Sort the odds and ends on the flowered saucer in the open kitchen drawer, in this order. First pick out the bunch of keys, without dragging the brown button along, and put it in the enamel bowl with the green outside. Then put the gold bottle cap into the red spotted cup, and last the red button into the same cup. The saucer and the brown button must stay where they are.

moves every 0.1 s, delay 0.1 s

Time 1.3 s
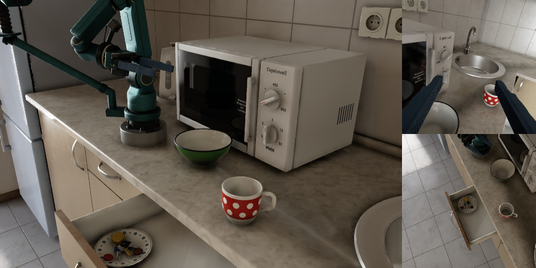C523 R479548470590514459460491409080

hold
R498504497502501501500
R496511492505503504500
R492522484510506508500
R487534477516510511470
R482546469521513515500
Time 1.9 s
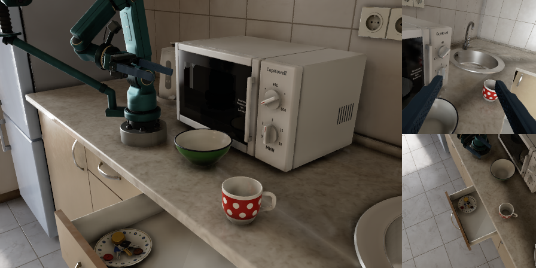C523 R478551467588520457458494410080

R478555463525516518500
R476561459527517520500
R475564458527519521500
R475565459526519521500
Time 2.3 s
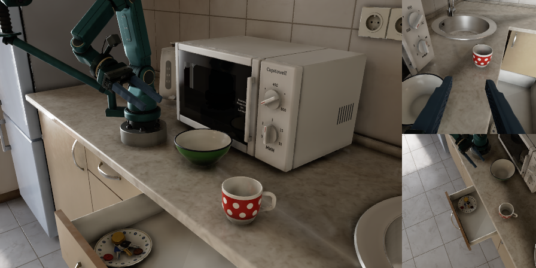C523 R472568456575547454444508418050

R475565461525520521500
R477565463523520520500
R478564466521519519500
R481562470519518518500
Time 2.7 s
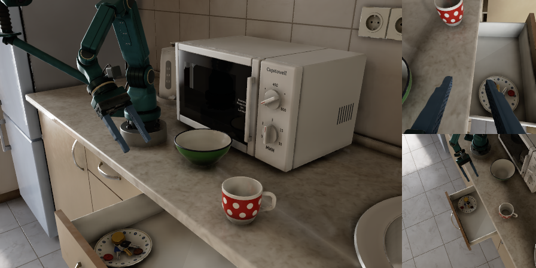C523 R465587444554573458427515433050

R484560473516517516500
R487559477514516515500
R489558480512515513500
R491557484510513512500
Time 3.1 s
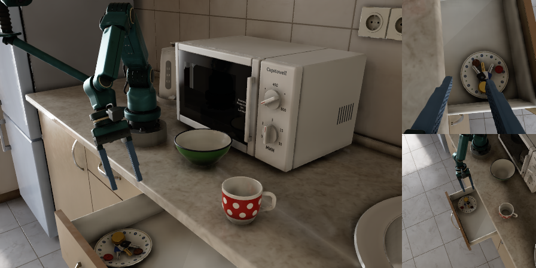C523 R458611433527591468412510454050

R493555487508512510500
R495550490506510508500
R497544492505508506500
R498536494503505504500
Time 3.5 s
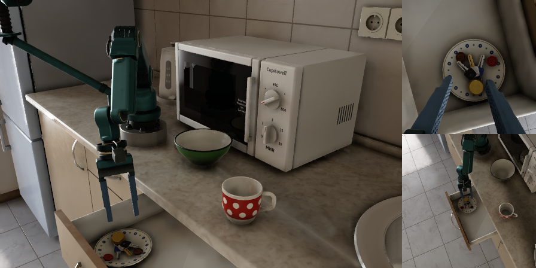C523 R456629428512596476405503468050

R499528496
R499519498
hold
R500504500
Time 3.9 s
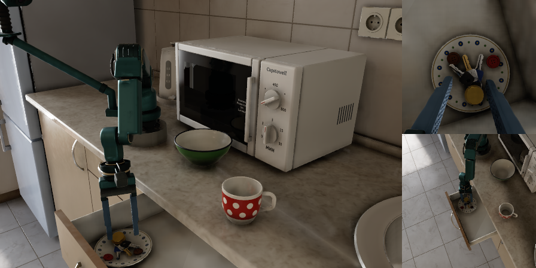C523 R455640427507597478404501472050

hold
hold
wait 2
R499502500
R499505500
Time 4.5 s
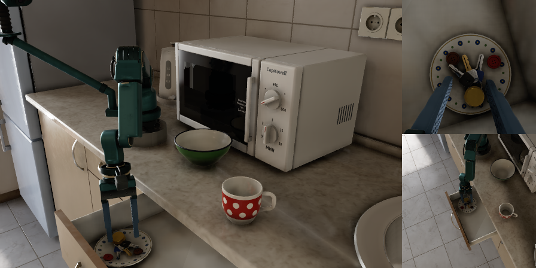C523 R455641427507597478404501472050

R499507500500501501500
R499507500
R499507500
R499507500
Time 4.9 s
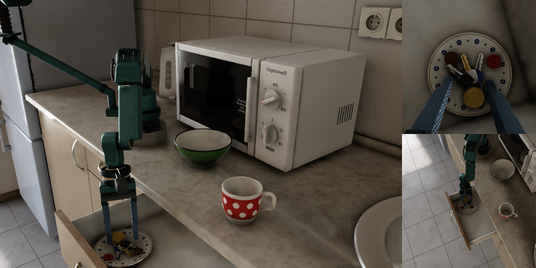C523 R455643427506597478404500473050

R500506500
R500505500
R500504500
R500504499
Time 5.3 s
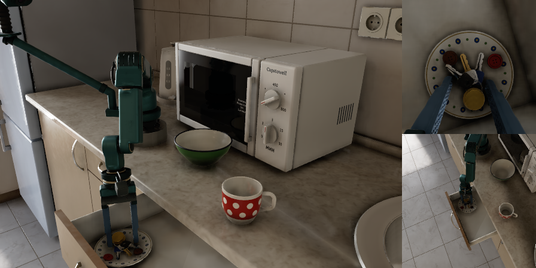C523 R455645427506597478404500473050

R500504499
R500504500
R500500500
hold
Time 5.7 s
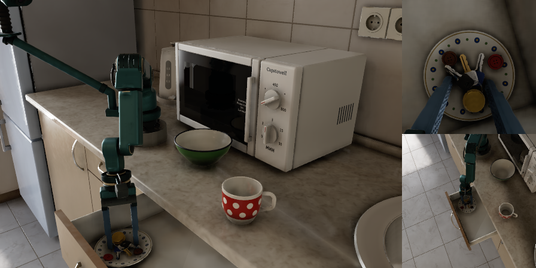C523 R455646426506597478404500473050

hold
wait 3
R500500500500500500497
hold
R500500500501500500497
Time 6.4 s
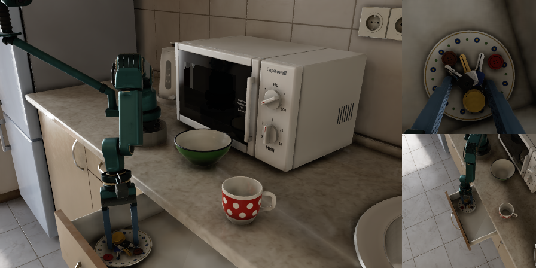C523 R455646426506597478404500473049

R500501500501500500497
R500501500500500500497
R500501500500500500497
hold
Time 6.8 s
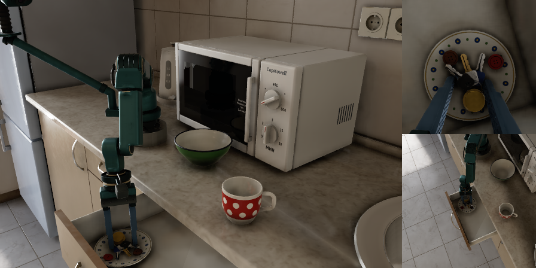C523 R455646426506597479404500473044

R500501500500500500497
hold
hold
hold
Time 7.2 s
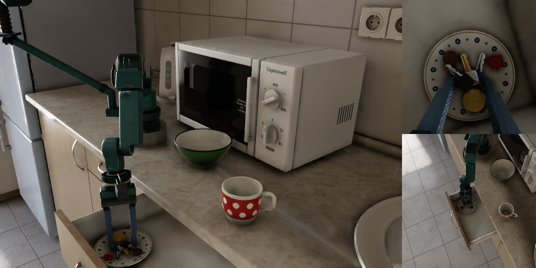C523 R455646426506597478404500473043

hold
R500492501
R501481501
R503465499500498500500
R506451498500495500500
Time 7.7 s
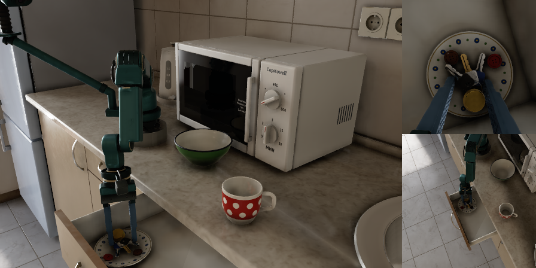C523 R455643427506597478404500473043

R511439498500492500500
R517432499500488500500
R526432503500485500500
R536436508500483500500
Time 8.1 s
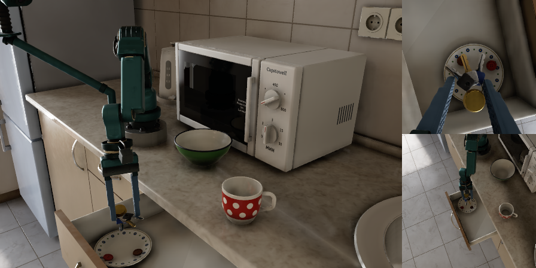C523 R459622426508597479407500463043

R548449517500481500500
R558464524500481500500
R563481530501481500500
R562494531501482499500
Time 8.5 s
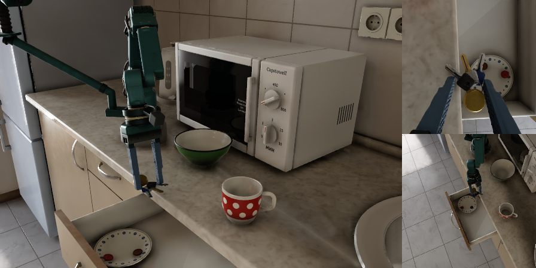C523 R475605432512597480417499445043

R550508526501486499500
R536518518501490499500
R520524510
R509523504500497499500
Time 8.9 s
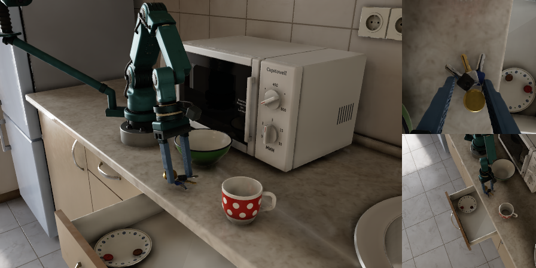C523 R490608440515598483426499432043

R503516502
R500508500500500499508
hold
R500500500500500500500
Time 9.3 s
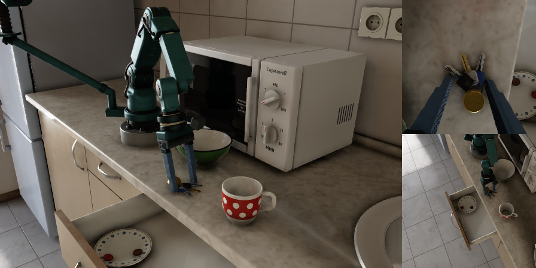C523 R492613441516597484427500431051

R500500500
hold
hold
R500492500
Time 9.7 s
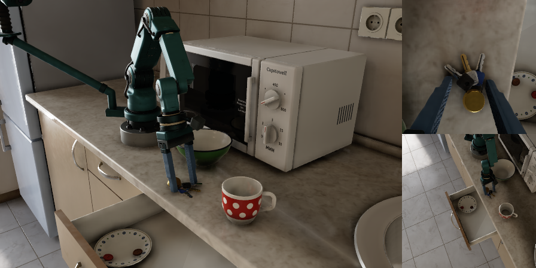C523 R492613441516597484427500431051

R500484500500499500500
R498480501500489503500
R496482502500477507500
R493488504499464511500
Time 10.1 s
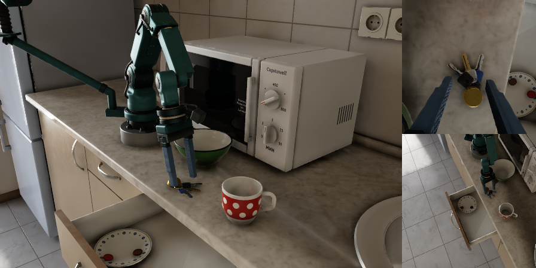C523 R491608441515598485432499427051

R492493504499456513500
R491498505499452513500
R491501504500452513500
R492504504501453513500
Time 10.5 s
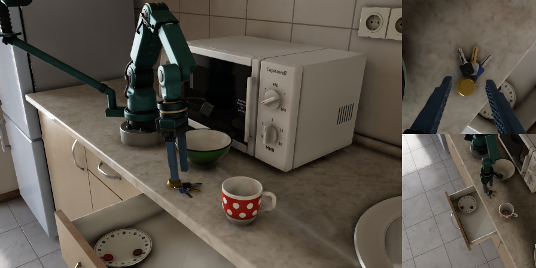C523 R489606442507599489476491403051

R492505503501456513497
R493505502501462511500
R494505501500469508497
R496505501500477506497
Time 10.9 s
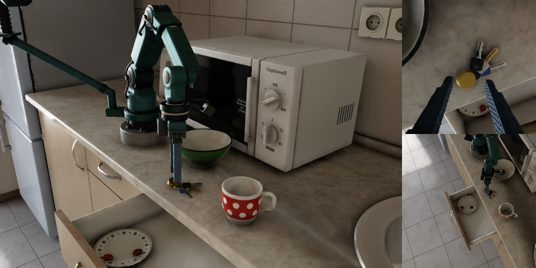C523 R486607443499600491521491403048

R497504501500483504497
R498503501500490503497
R499501500500495502497
R500500500500498501497
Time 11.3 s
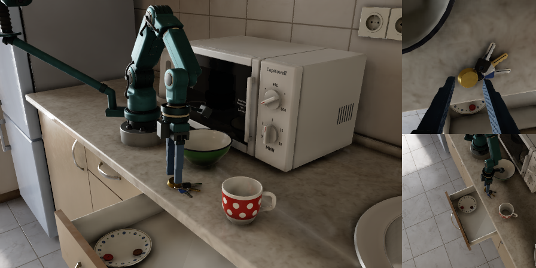C523 R485609443495599490544493410040

R500500500
hold
hold
R500504501
R499508501501501499500
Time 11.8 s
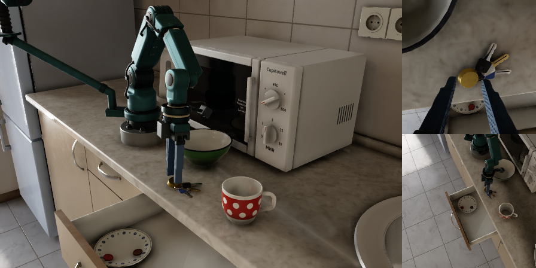C523 R485609443495599490545494411039

R499510501
R499509500
R500507500
R500506500
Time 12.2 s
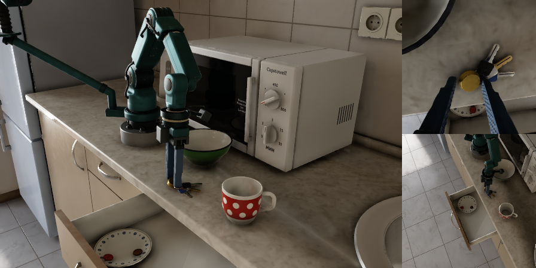C523 R485611444495599491544494410039

R500505500
R500506500
R500506500500500500484
hold
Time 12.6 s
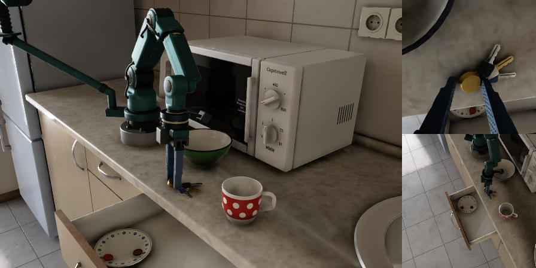C523 R485612443496599490544493410038

hold
hold
hold
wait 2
R500507502502500502500
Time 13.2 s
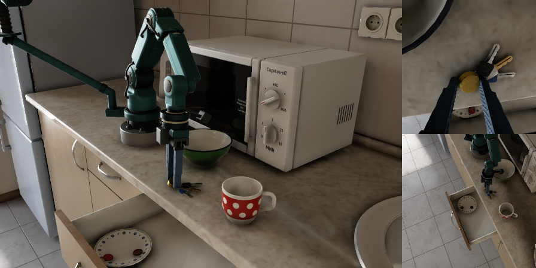C523 R485612443496599490544492411032

R500508502503500503500
R500509502503500504500
R499510502504500505500
R499509502504500505500
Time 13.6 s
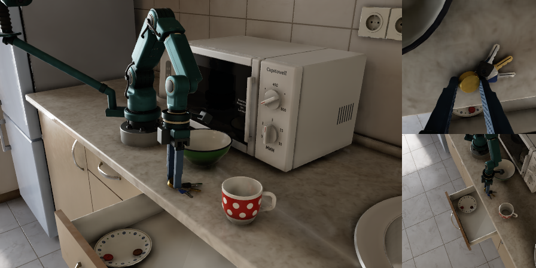C523 R485612443494599490544493411032

R499509503504500506500
R499509503504500506500
R499509503505500506500
R499509503505500506500
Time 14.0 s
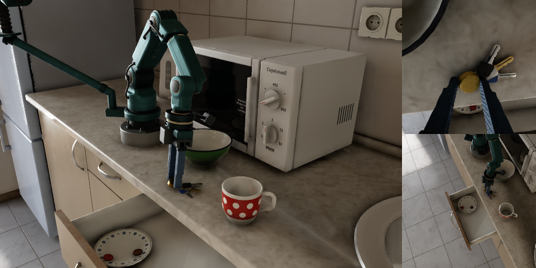C523 R485612443489599490544496410032

R499509503505500506500
R499510503505500506500
R499509503506500506500
R499509503506500506500
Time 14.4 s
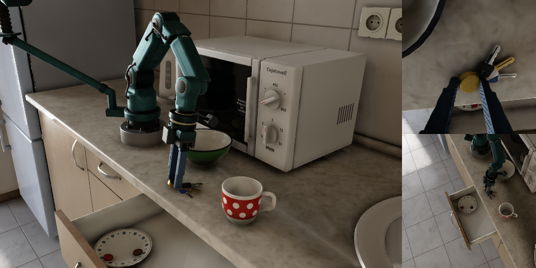C523 R485612443484598492544499410032

R499509503506500506500
R499510503506500507500
R499509503506500507500
hold
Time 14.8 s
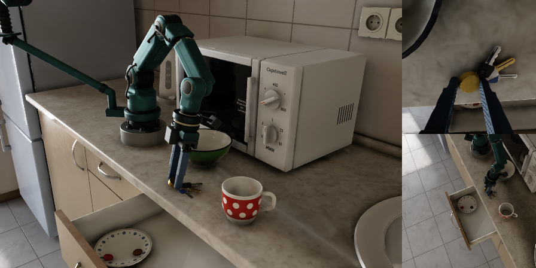C523 R485612443479598494544504410032

hold
hold
hold
R499510503505500503500
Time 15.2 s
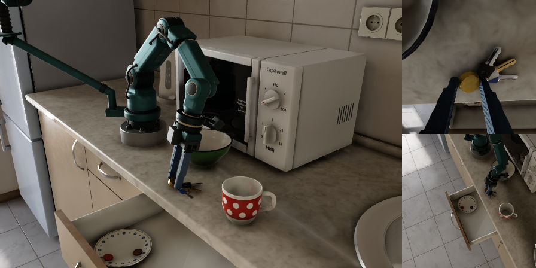C523 R485612443476597495543506410032

R499509503505500505500
R499509503506500506500
R499509503506500506500
R498509503506500507500
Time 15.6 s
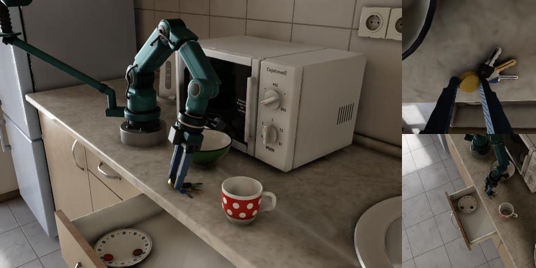C523 R485612443473596496543508410032

R498508503506500507500
R498508503506500507500
R498509503506500507500
R498509503506500507500
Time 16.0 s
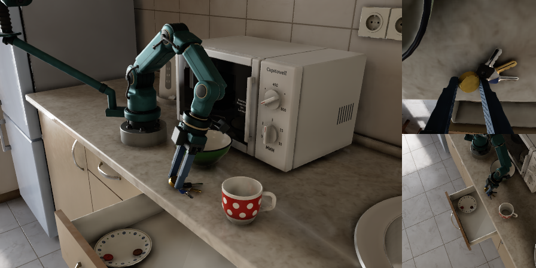C523 R485611443467594498542513410032

R498509503506500507500
R498508503507500507500
R498508503507500507500
R498509503506500507500
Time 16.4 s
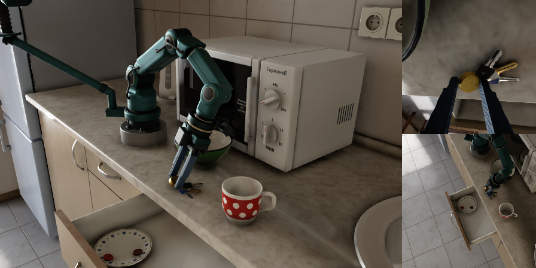C523 R486611443461592500541518411032

R498509503506500507500
R498508503506500507500
R498508503506500507500
R498508503506500507500
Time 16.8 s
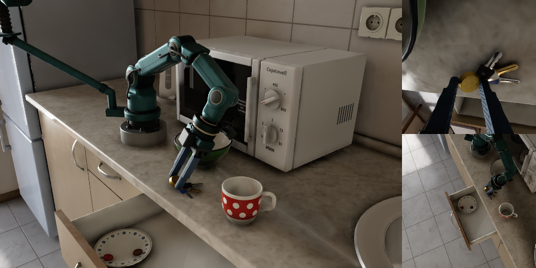C523 R486611443455589503540523411032

R498508503506500507500
R498508503506500507500
R498509503506500506500
R498508503505500506500
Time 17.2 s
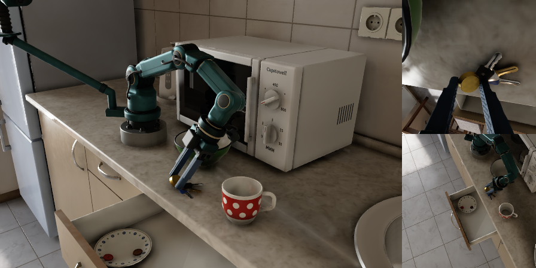C523 R486610443448585505538528412032

R498508503505500506500
R498508503505500505500
hold
R498509503
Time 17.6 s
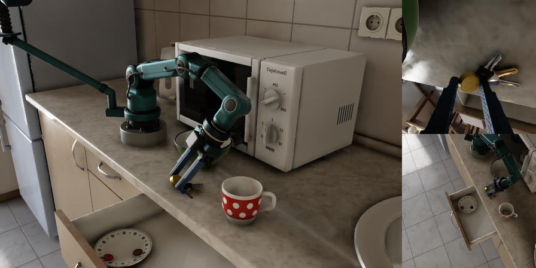C523 R486610443443582507536532412032

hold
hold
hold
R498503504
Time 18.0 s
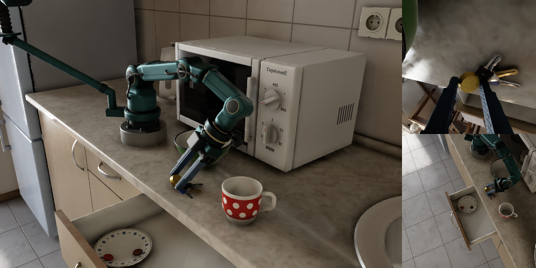C523 R486610443442581507535533413032

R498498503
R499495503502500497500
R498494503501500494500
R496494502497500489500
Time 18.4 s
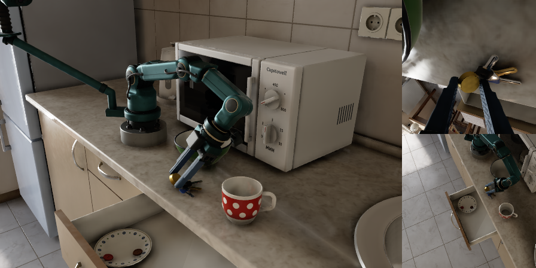C523 R486609443442581509535535413032

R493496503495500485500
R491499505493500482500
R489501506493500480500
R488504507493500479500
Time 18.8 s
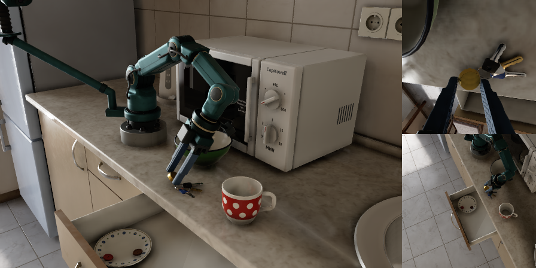C523 R484608444455589505540525412035

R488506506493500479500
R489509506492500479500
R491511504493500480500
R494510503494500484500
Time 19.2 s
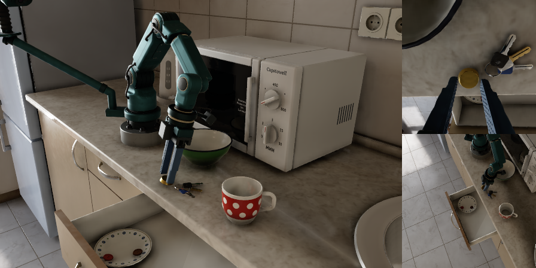C523 R480609446476597498544509411034

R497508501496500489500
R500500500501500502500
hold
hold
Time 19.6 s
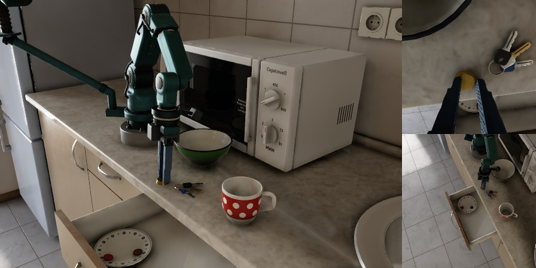C523 R479611446493599492544496410022

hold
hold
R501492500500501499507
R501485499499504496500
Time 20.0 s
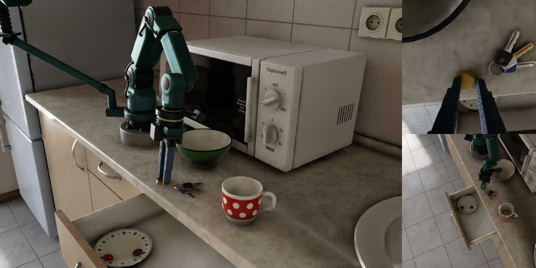C523 R479611446488599494544500410023

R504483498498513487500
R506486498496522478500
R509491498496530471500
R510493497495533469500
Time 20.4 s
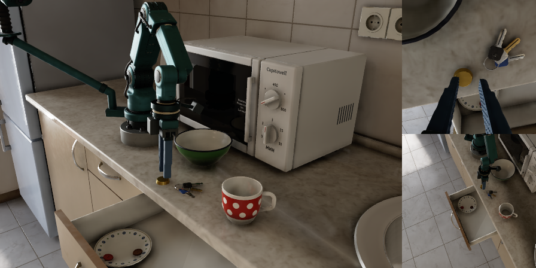C523 R480607446499600493533494406030

R511495496495534470500
R511496496495532472521
R510496496496530475500
R510497496497528478500
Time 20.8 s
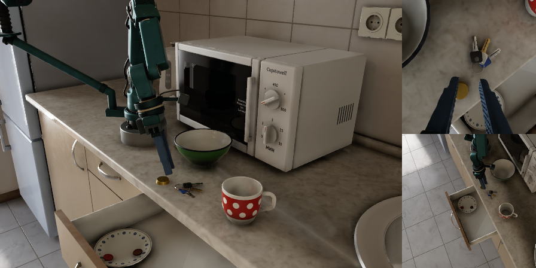C523 R483605445529594482492484402044

R510496495498527481500
R510497495498526482500
R510497495499525483500
R511499495499523484500
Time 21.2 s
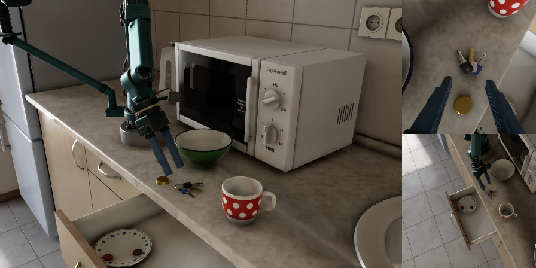C523 R486604444542585470462486409051

R511500494500521486500
R510503494500519488500
R509505494500515491500
R507509494500511494500
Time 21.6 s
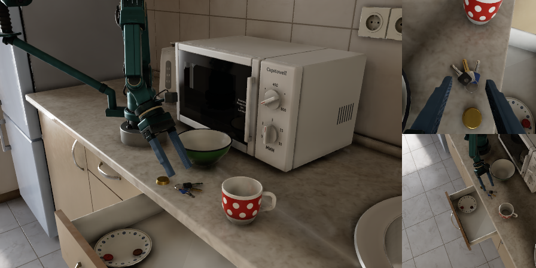C523 R490603442547577457437495422051

R505511494
R504512495
R502509496
R501505498
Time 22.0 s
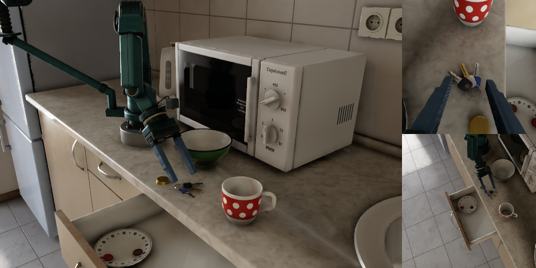C523 R492607440546574452428500430051

hold
hold
hold
R501504500500500499500
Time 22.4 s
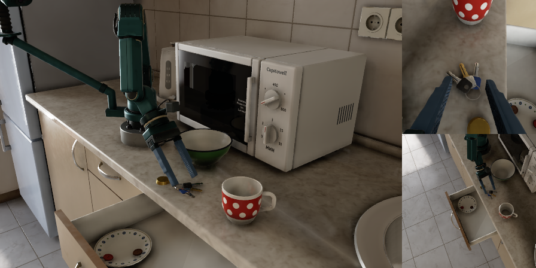C523 R492608440546574452428500431051

R501508500
R501510500
R500509500
R500507500
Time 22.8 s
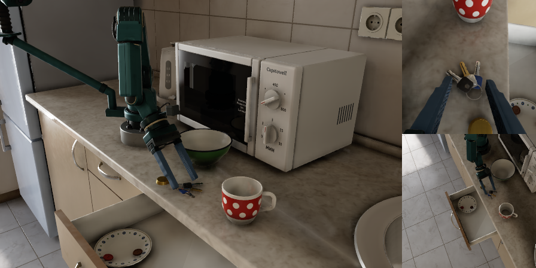C523 R493611440547574452428500431051

R500506500
hold
hold
hold
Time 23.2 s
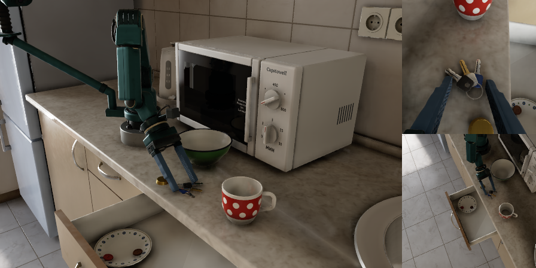C523 R493612440547574451428500431051

hold
R500502500500500500497
hold
R500502500500500500497
hold
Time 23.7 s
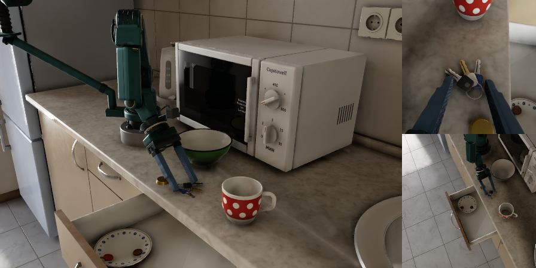C523 R493612440547573451428500431048

R500502500501500500497
hold
R500502500501500500497
hold
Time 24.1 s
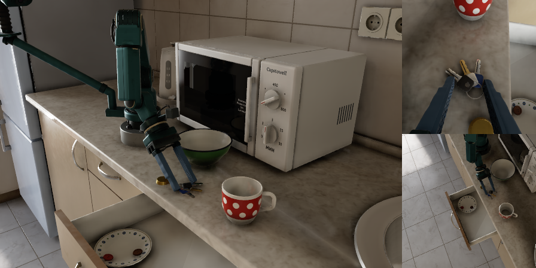C523 R493612440547573451428500431043

hold
R501502500500500500497
hold
hold
hold
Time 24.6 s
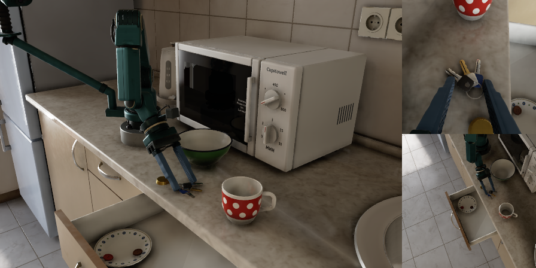C523 R493612440547573451428500431043

hold
R501497500501499500500
R501490500
R501480501
R500472504500498500500
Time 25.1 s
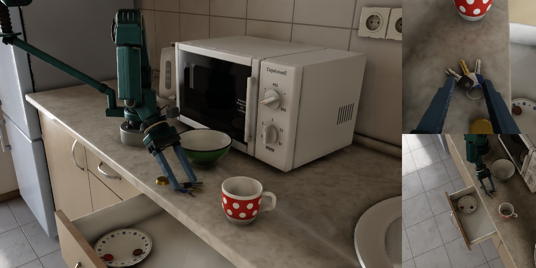C523 R493611440548573452429500430043

R500466511499495500500
R500463518498490501500
R502464529499486502500
R503467538500482503500
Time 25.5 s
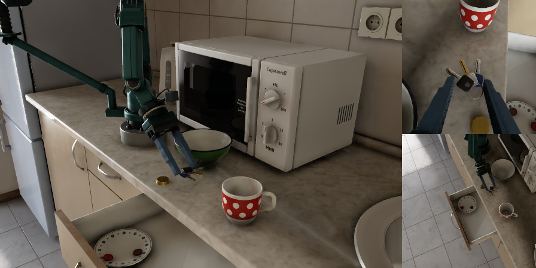C523 R493601443550573454432500426043

R505475552502478505500
R507484565503474507500
R510500573505471509500
R512514572507471510500
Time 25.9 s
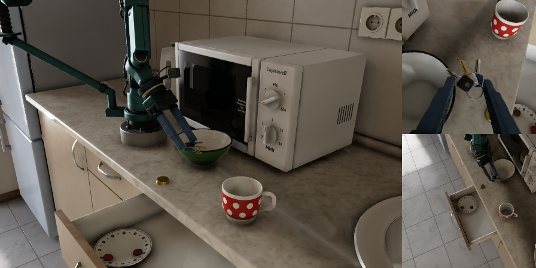C523 R494591458556576466451497413043

R512527556506477508500
R511532536505484505500
R510532518
R509528507502496501500
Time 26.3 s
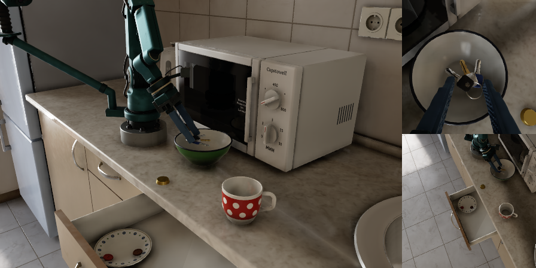C523 R498598478555583486477499403043

R506523501
R504518499500500501500
R503513498
R503509499
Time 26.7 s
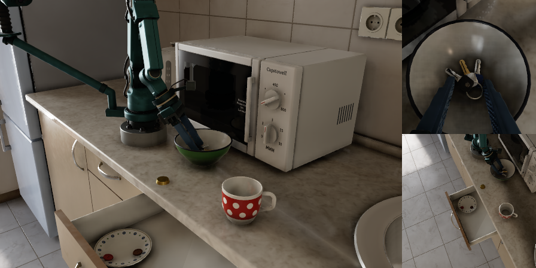C523 R500606480554583490480501402043

R502505500
R501503500500500500505
hold
hold
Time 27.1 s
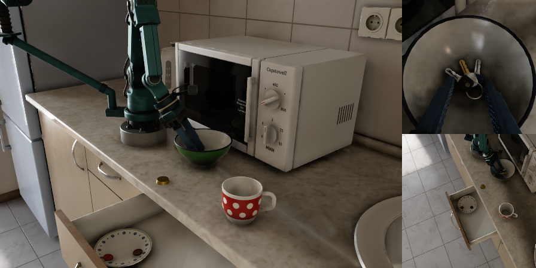C523 R501608479554584489480500402048

hold
R499497500
R497493500
R496488501
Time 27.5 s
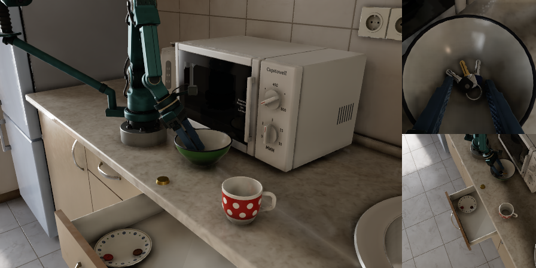C523 R501608479554584489480500402048

R496483502
R494478502500500499500
R491474499500501499500
R484468490498507498500
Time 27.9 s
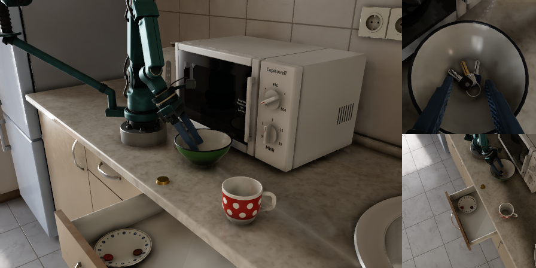C523 R500603480554583489480500402048

R476465477496515497497
R467471460494526494500
R461483447493533492497
R461498445493535493497
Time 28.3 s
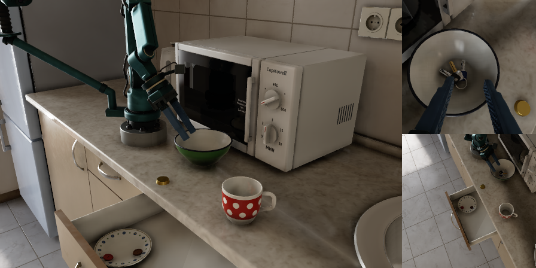C523 R493592474555581479467498406045

R466510449494532494497
R474519459497527497500
R481524467499523498500
R487527475500518500500
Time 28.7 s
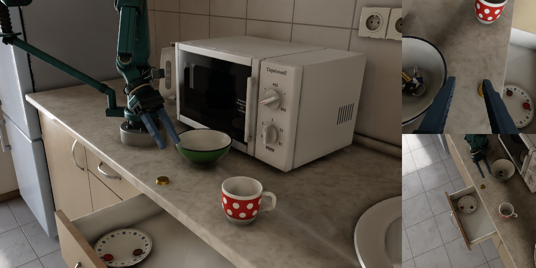C523 R482594456549574454434496425041

R491527480501514500500
R494525484501510501500
R497521488
R500517492500503501500
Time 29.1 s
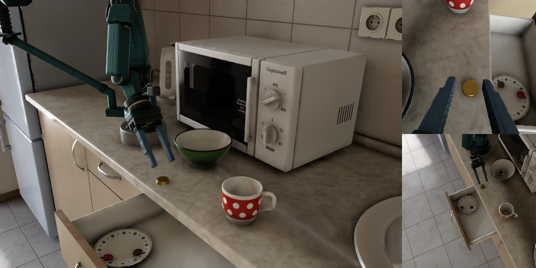C523 R479602449541574447423497437041

R502513495
R502508497
hold
hold
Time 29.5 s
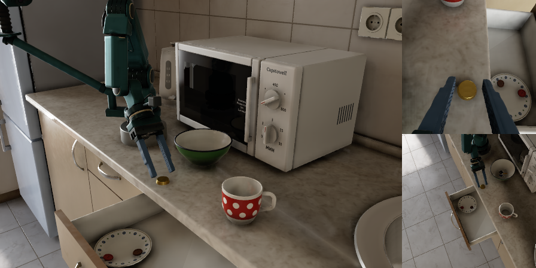C523 R479607447538575446420497440041

hold
R500504500
R500508500500501499500
R499510500
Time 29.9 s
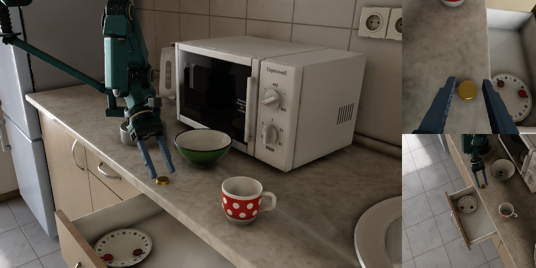C523 R479608446538575446420497440041

R499509501
R500507501
R500506500
hold
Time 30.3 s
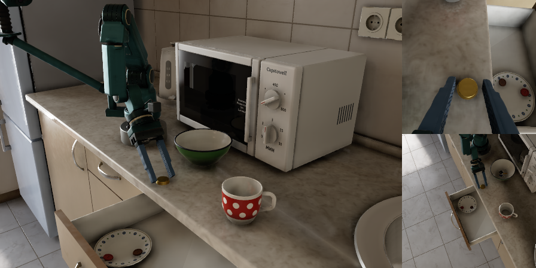C523 R479611446538575445420498440041

hold
hold
R500501500500500501497
hold
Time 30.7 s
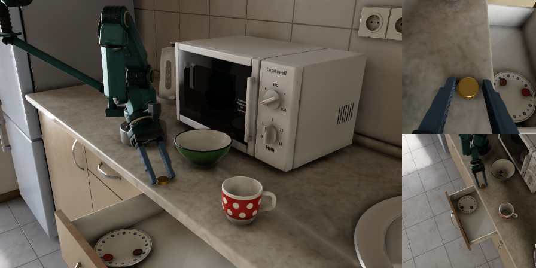C523 R479612446538574445420498440041

R499501499500500501497
hold
R499501499500500501497
hold
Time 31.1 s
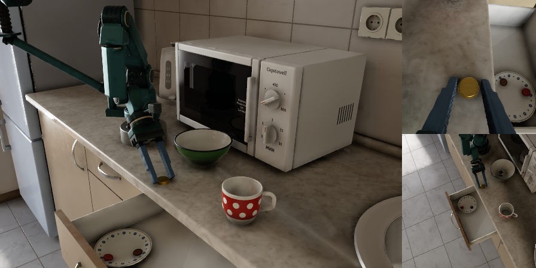C523 R479612447539575446420498440036

R500501499500500501497
hold
R499501499500501500497
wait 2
R500501499500500501500
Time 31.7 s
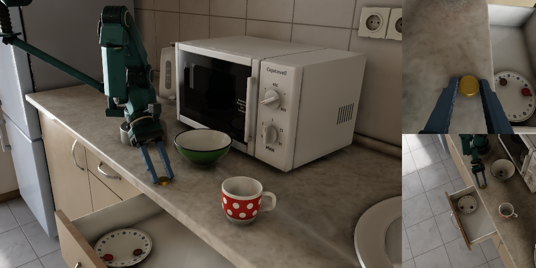C523 R479612447538575446420498440033

hold
hold
hold
R500496499
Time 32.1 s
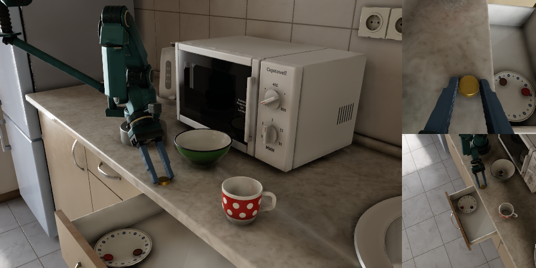C523 R479612447538575446420498440033

R500490499
R501483499
R502478498500499500500
R506477494500498499500
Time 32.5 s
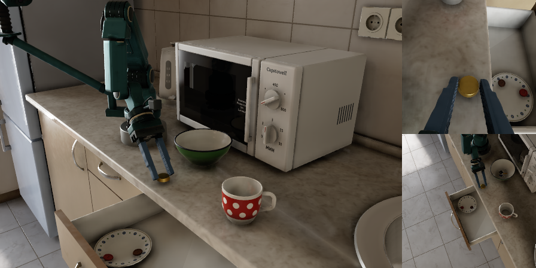C523 R479609446538575446420497440033

R510478490500496499500
R514481486501495499500
R517484483501494499500
R518485481501494499500
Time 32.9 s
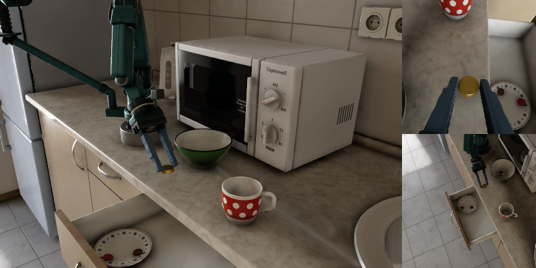C523 R482601443541575448423498437033

R520486480501494499500
R522486479502494499500
R523486478502494500500
R524486478502493500500
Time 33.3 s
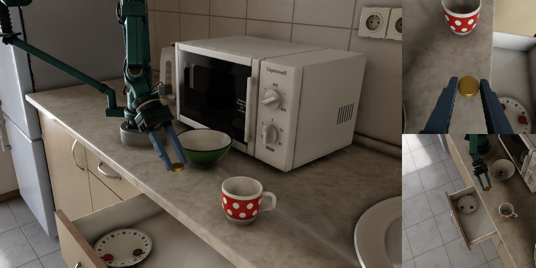C523 R489597436546575453428500431033

R525486477502493501500
R527485476503493501500
R530484474504493502500
R534483472505493503500
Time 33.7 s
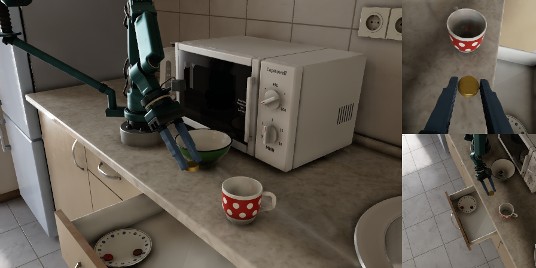C523 R498592429549577459434502425033

R536484471505494505500
R536485471504495506500
R535488472503496507500
R533495475503497507500
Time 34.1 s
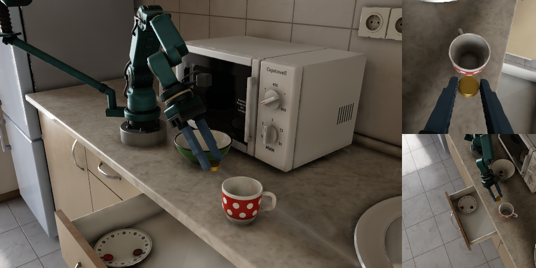C523 R509587421547582467440503420033

R532502477502498506500
R528514481501499505500
R523525484
R517531488
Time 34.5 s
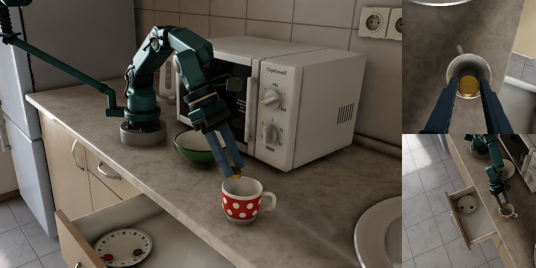C523 R521589412541587471442500419033

R511532492
R507527494500500500500
R505522496
R504514497
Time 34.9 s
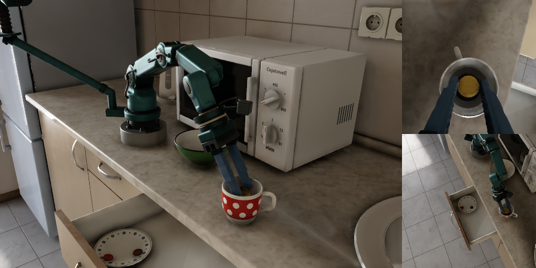C523 R524599410540587471442500418033

R502508498500500500505
hold
hold
hold
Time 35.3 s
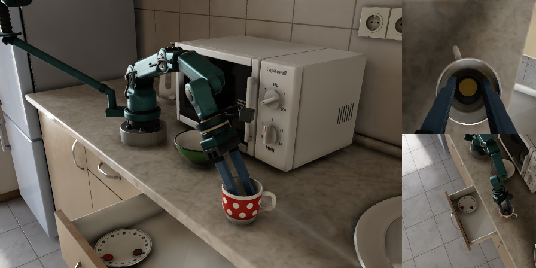C523 R525602409540587471442500418038

R500500500
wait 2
R498492501
R496484503
R495474504
R493471505
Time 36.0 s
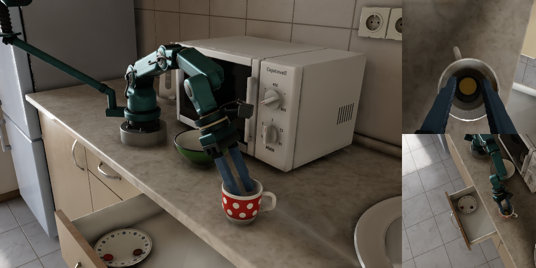C523 R524599410540587471442500418038

R484470507499494503500
R474474509498488506500
R466485509497480510500
R462499509496476512497
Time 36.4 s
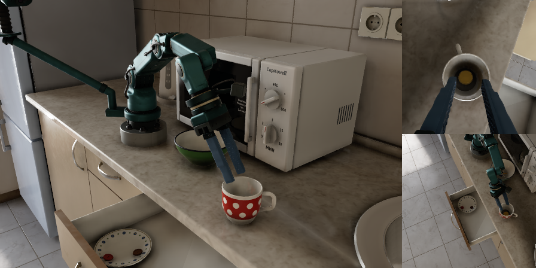C523 R519589412539588473449496414038

R458512508496472514500
R455521507496469516497
R451527506496466517500
R447532506496464518500
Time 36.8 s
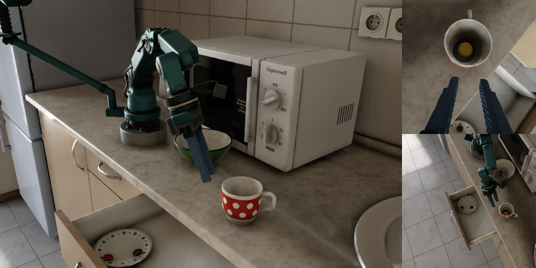C523 R506592414534592479475487404032

R444537506496462518500
R442540506496460519500
R441543505497457520500
R439545504497456520500
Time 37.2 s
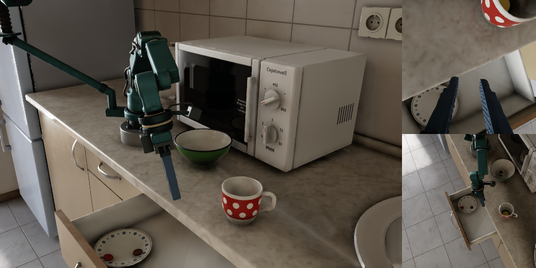C523 R486605416520597487527482405032

R438547503498455521500
R437548503498454520500
R440549502499455520500
R445548501499458518500
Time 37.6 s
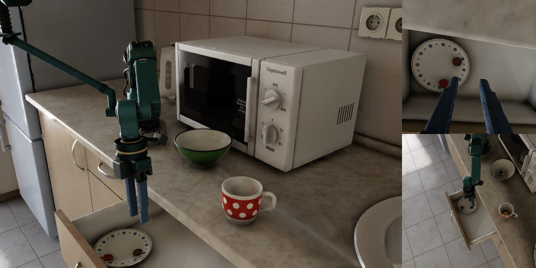C523 R465621417503599490573491433032

R455543500500465515500
R466537499500474511500
R479530499500484507500
R489524499
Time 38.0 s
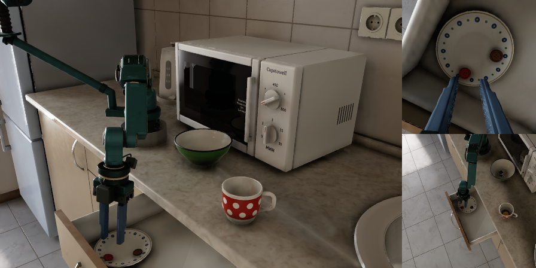C523 R451634417491599488593504463032

R496515499
R498508499
hold
hold
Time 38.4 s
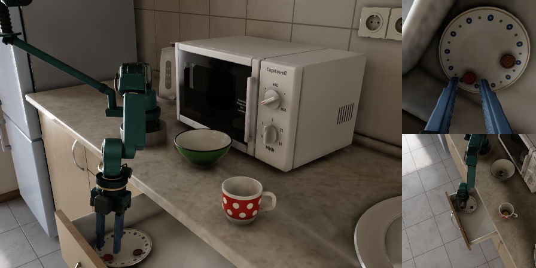C523 R448640416489599488595507470032

hold
R500503500
R500506500
R500508500500499500500
R500508500
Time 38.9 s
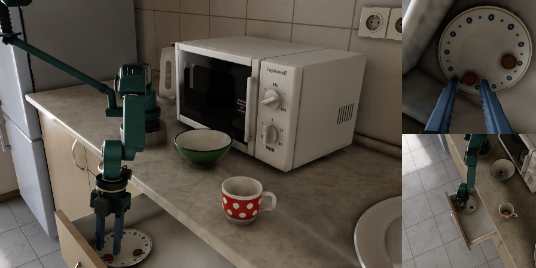C523 R448642416489599488595507470032

R500508500
R500507500
R500506500
R500504500
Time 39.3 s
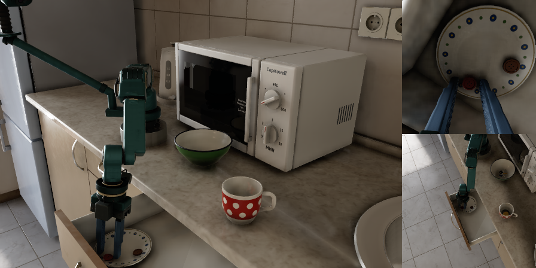C523 R448644416489599488595507470032

R500503500
R500502500
hold
R500501500500500501497
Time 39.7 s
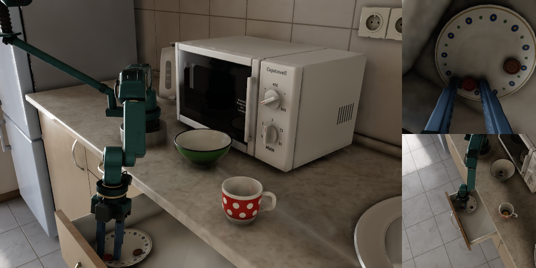C523 R448645416489599487595507470032

hold
R500501500500500500496
R500501500500500500497
hold
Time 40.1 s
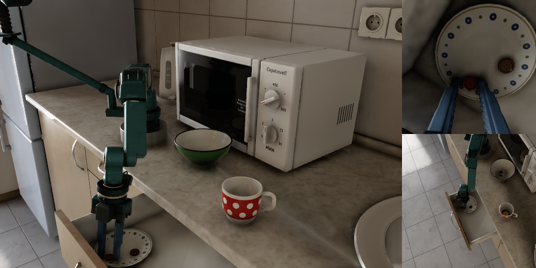C523 R448645416488599487595507470026

R500501501500500500497
hold
R500501501500500499497
hold
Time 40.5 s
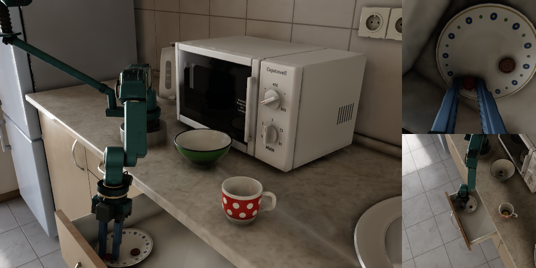C523 R448645416488598487595508470023

R500501500
hold
hold
hold
hold
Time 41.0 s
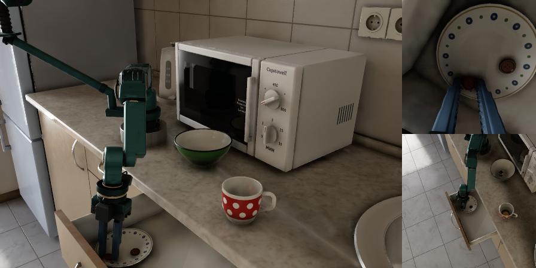C523 R448645416489599487595507470022

R500500500
R501498500
R500496500
R500493500
R499489500
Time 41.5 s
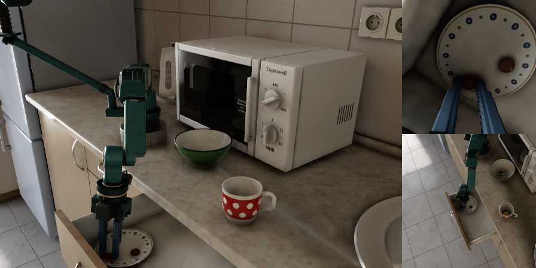C523 R448645416489599487595507470022

R500485500
R505479499500499500500
R513472498499496500500
R526463496499492499500
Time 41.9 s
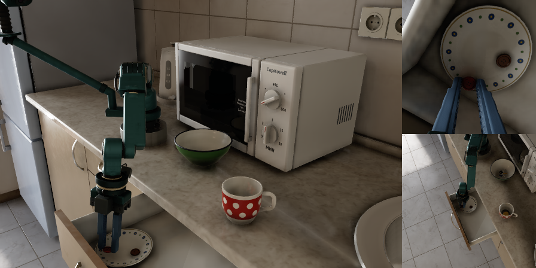C523 R449639416489599487595507471022

R538455496498488499500
R548450495497484498500
R554449495496482498500
R557449495496481497500
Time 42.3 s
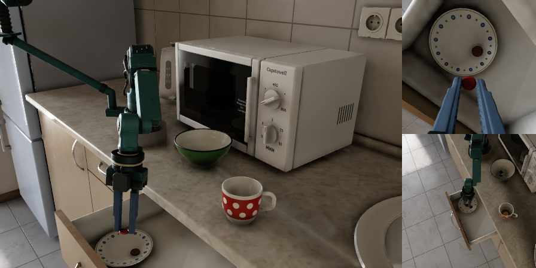C523 R462624415492598483599505485022

R559449496495481497500
R560450497494481497500
R561451498494480497500
R562452499493479496500
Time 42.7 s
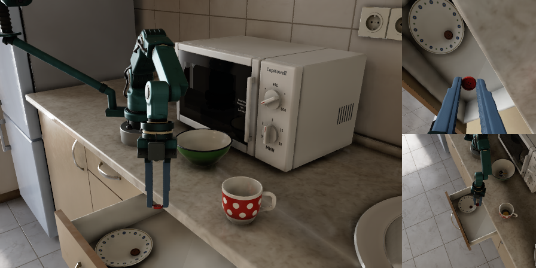C523 R479609414499597477600502504022

R562453499492479496500
R562456499491480496500
R561463499491480496500
R563477497491480496500
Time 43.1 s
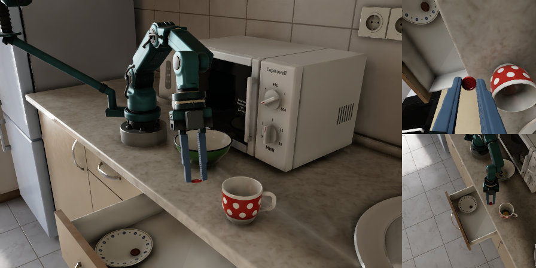C523 R499593413509595469596500527022

R562493495491480496500
R550512493493485497500
R532525492495491498500
R516532492
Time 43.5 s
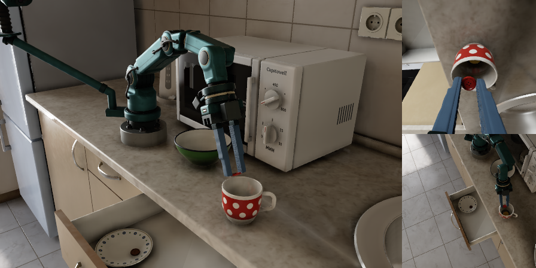C523 R521590412521591463587500549022

R508533492
R504533493
R502532494
R502528494
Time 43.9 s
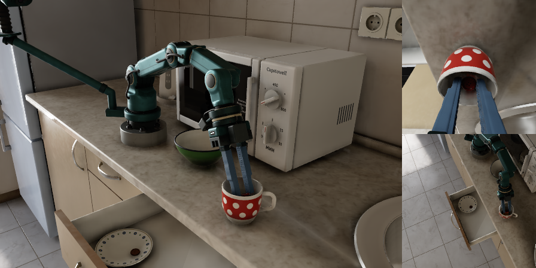C523 R524601410522590462586500551022

R502522495
R502514496
R501507498500500500505
hold
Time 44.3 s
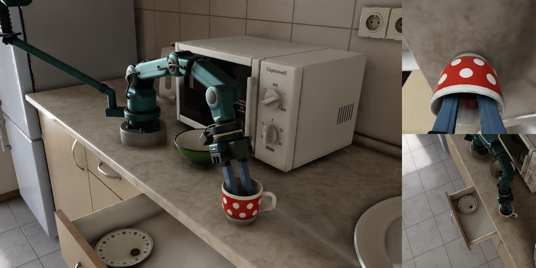C523 R525608408522590462586500550025

hold
hold
R499492502
R499485503
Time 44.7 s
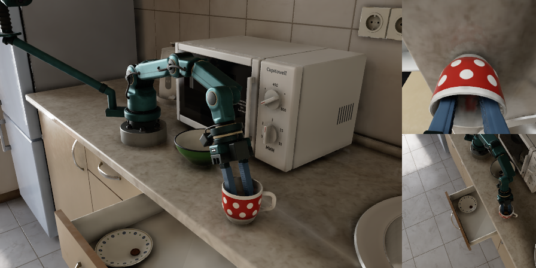C523 R525608408522590462586500551027

R498476505
R497473506
R496471506
R496470506
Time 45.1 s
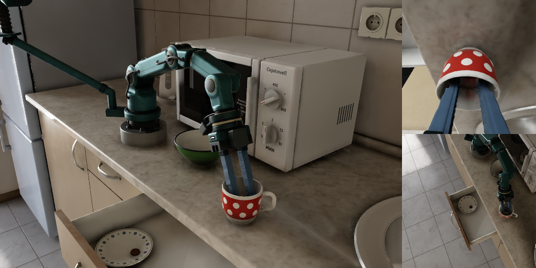C523 R524600410522590462586500550027

R497468506
R497465506499500499500
R498457504497500497500
R499451501495500496533
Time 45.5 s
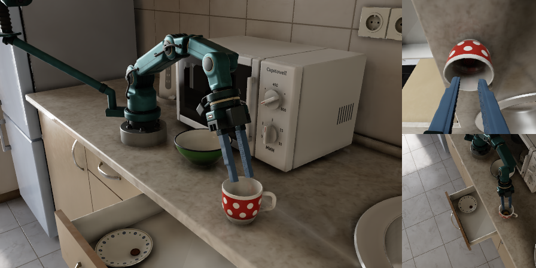C523 R523589411523589461586500551027

R501452497494500495500
R503458495493500495500
R504467494494500495500
R504475494494500496500
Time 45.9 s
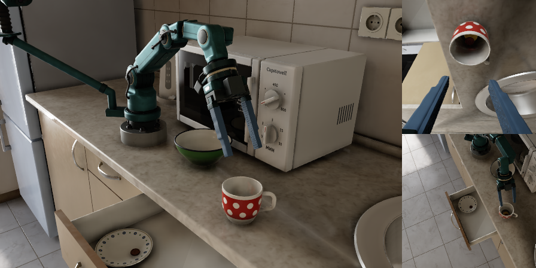C523 R523574411527585455586499551060

R502484496496500497500
hold
hold
hold
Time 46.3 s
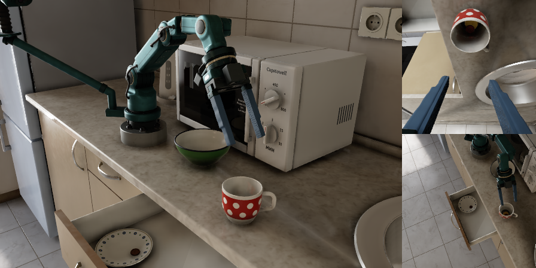C523 R524569410530582452586498551060

hold
R497499504502501501510
R493497508503501503500
R489495513505501504500
R487494515506501504500
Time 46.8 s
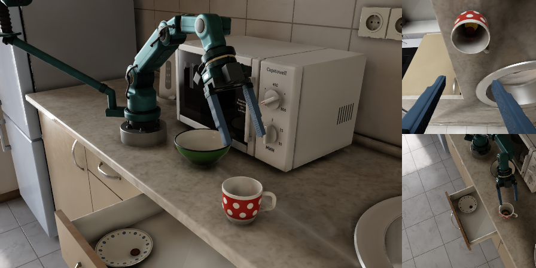C523 R523568411529583453587498550070

R489495514505501504500
R491496511504501503500
hold
R497499503
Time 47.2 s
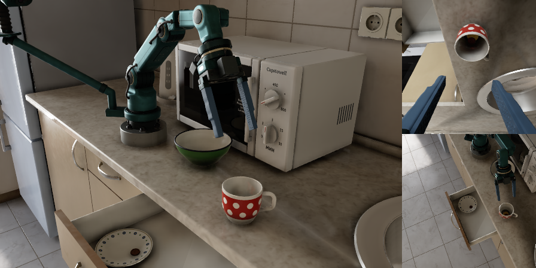C523 R519567415525587457587499549070

hold
hold
hold
hold
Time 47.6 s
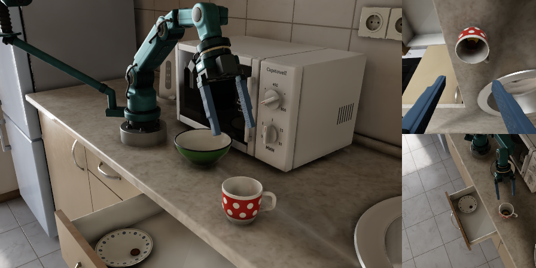C523 R519566416524588458587499549070

hold
hold
hold
hold
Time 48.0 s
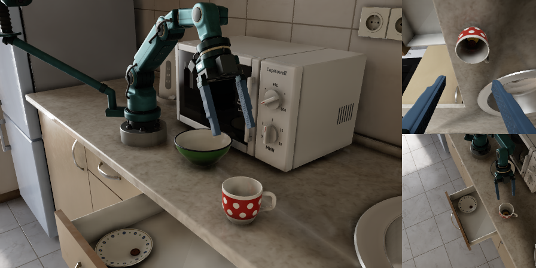C523 R519566416524588458587499549070

hold
hold
hold
hold
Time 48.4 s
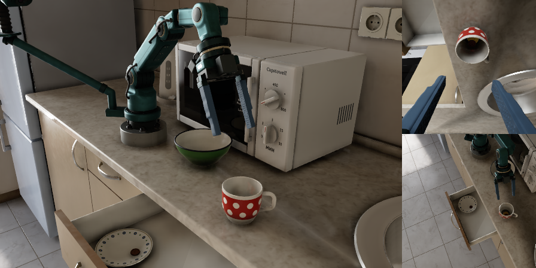C523 R519566416524588458587499549070

done
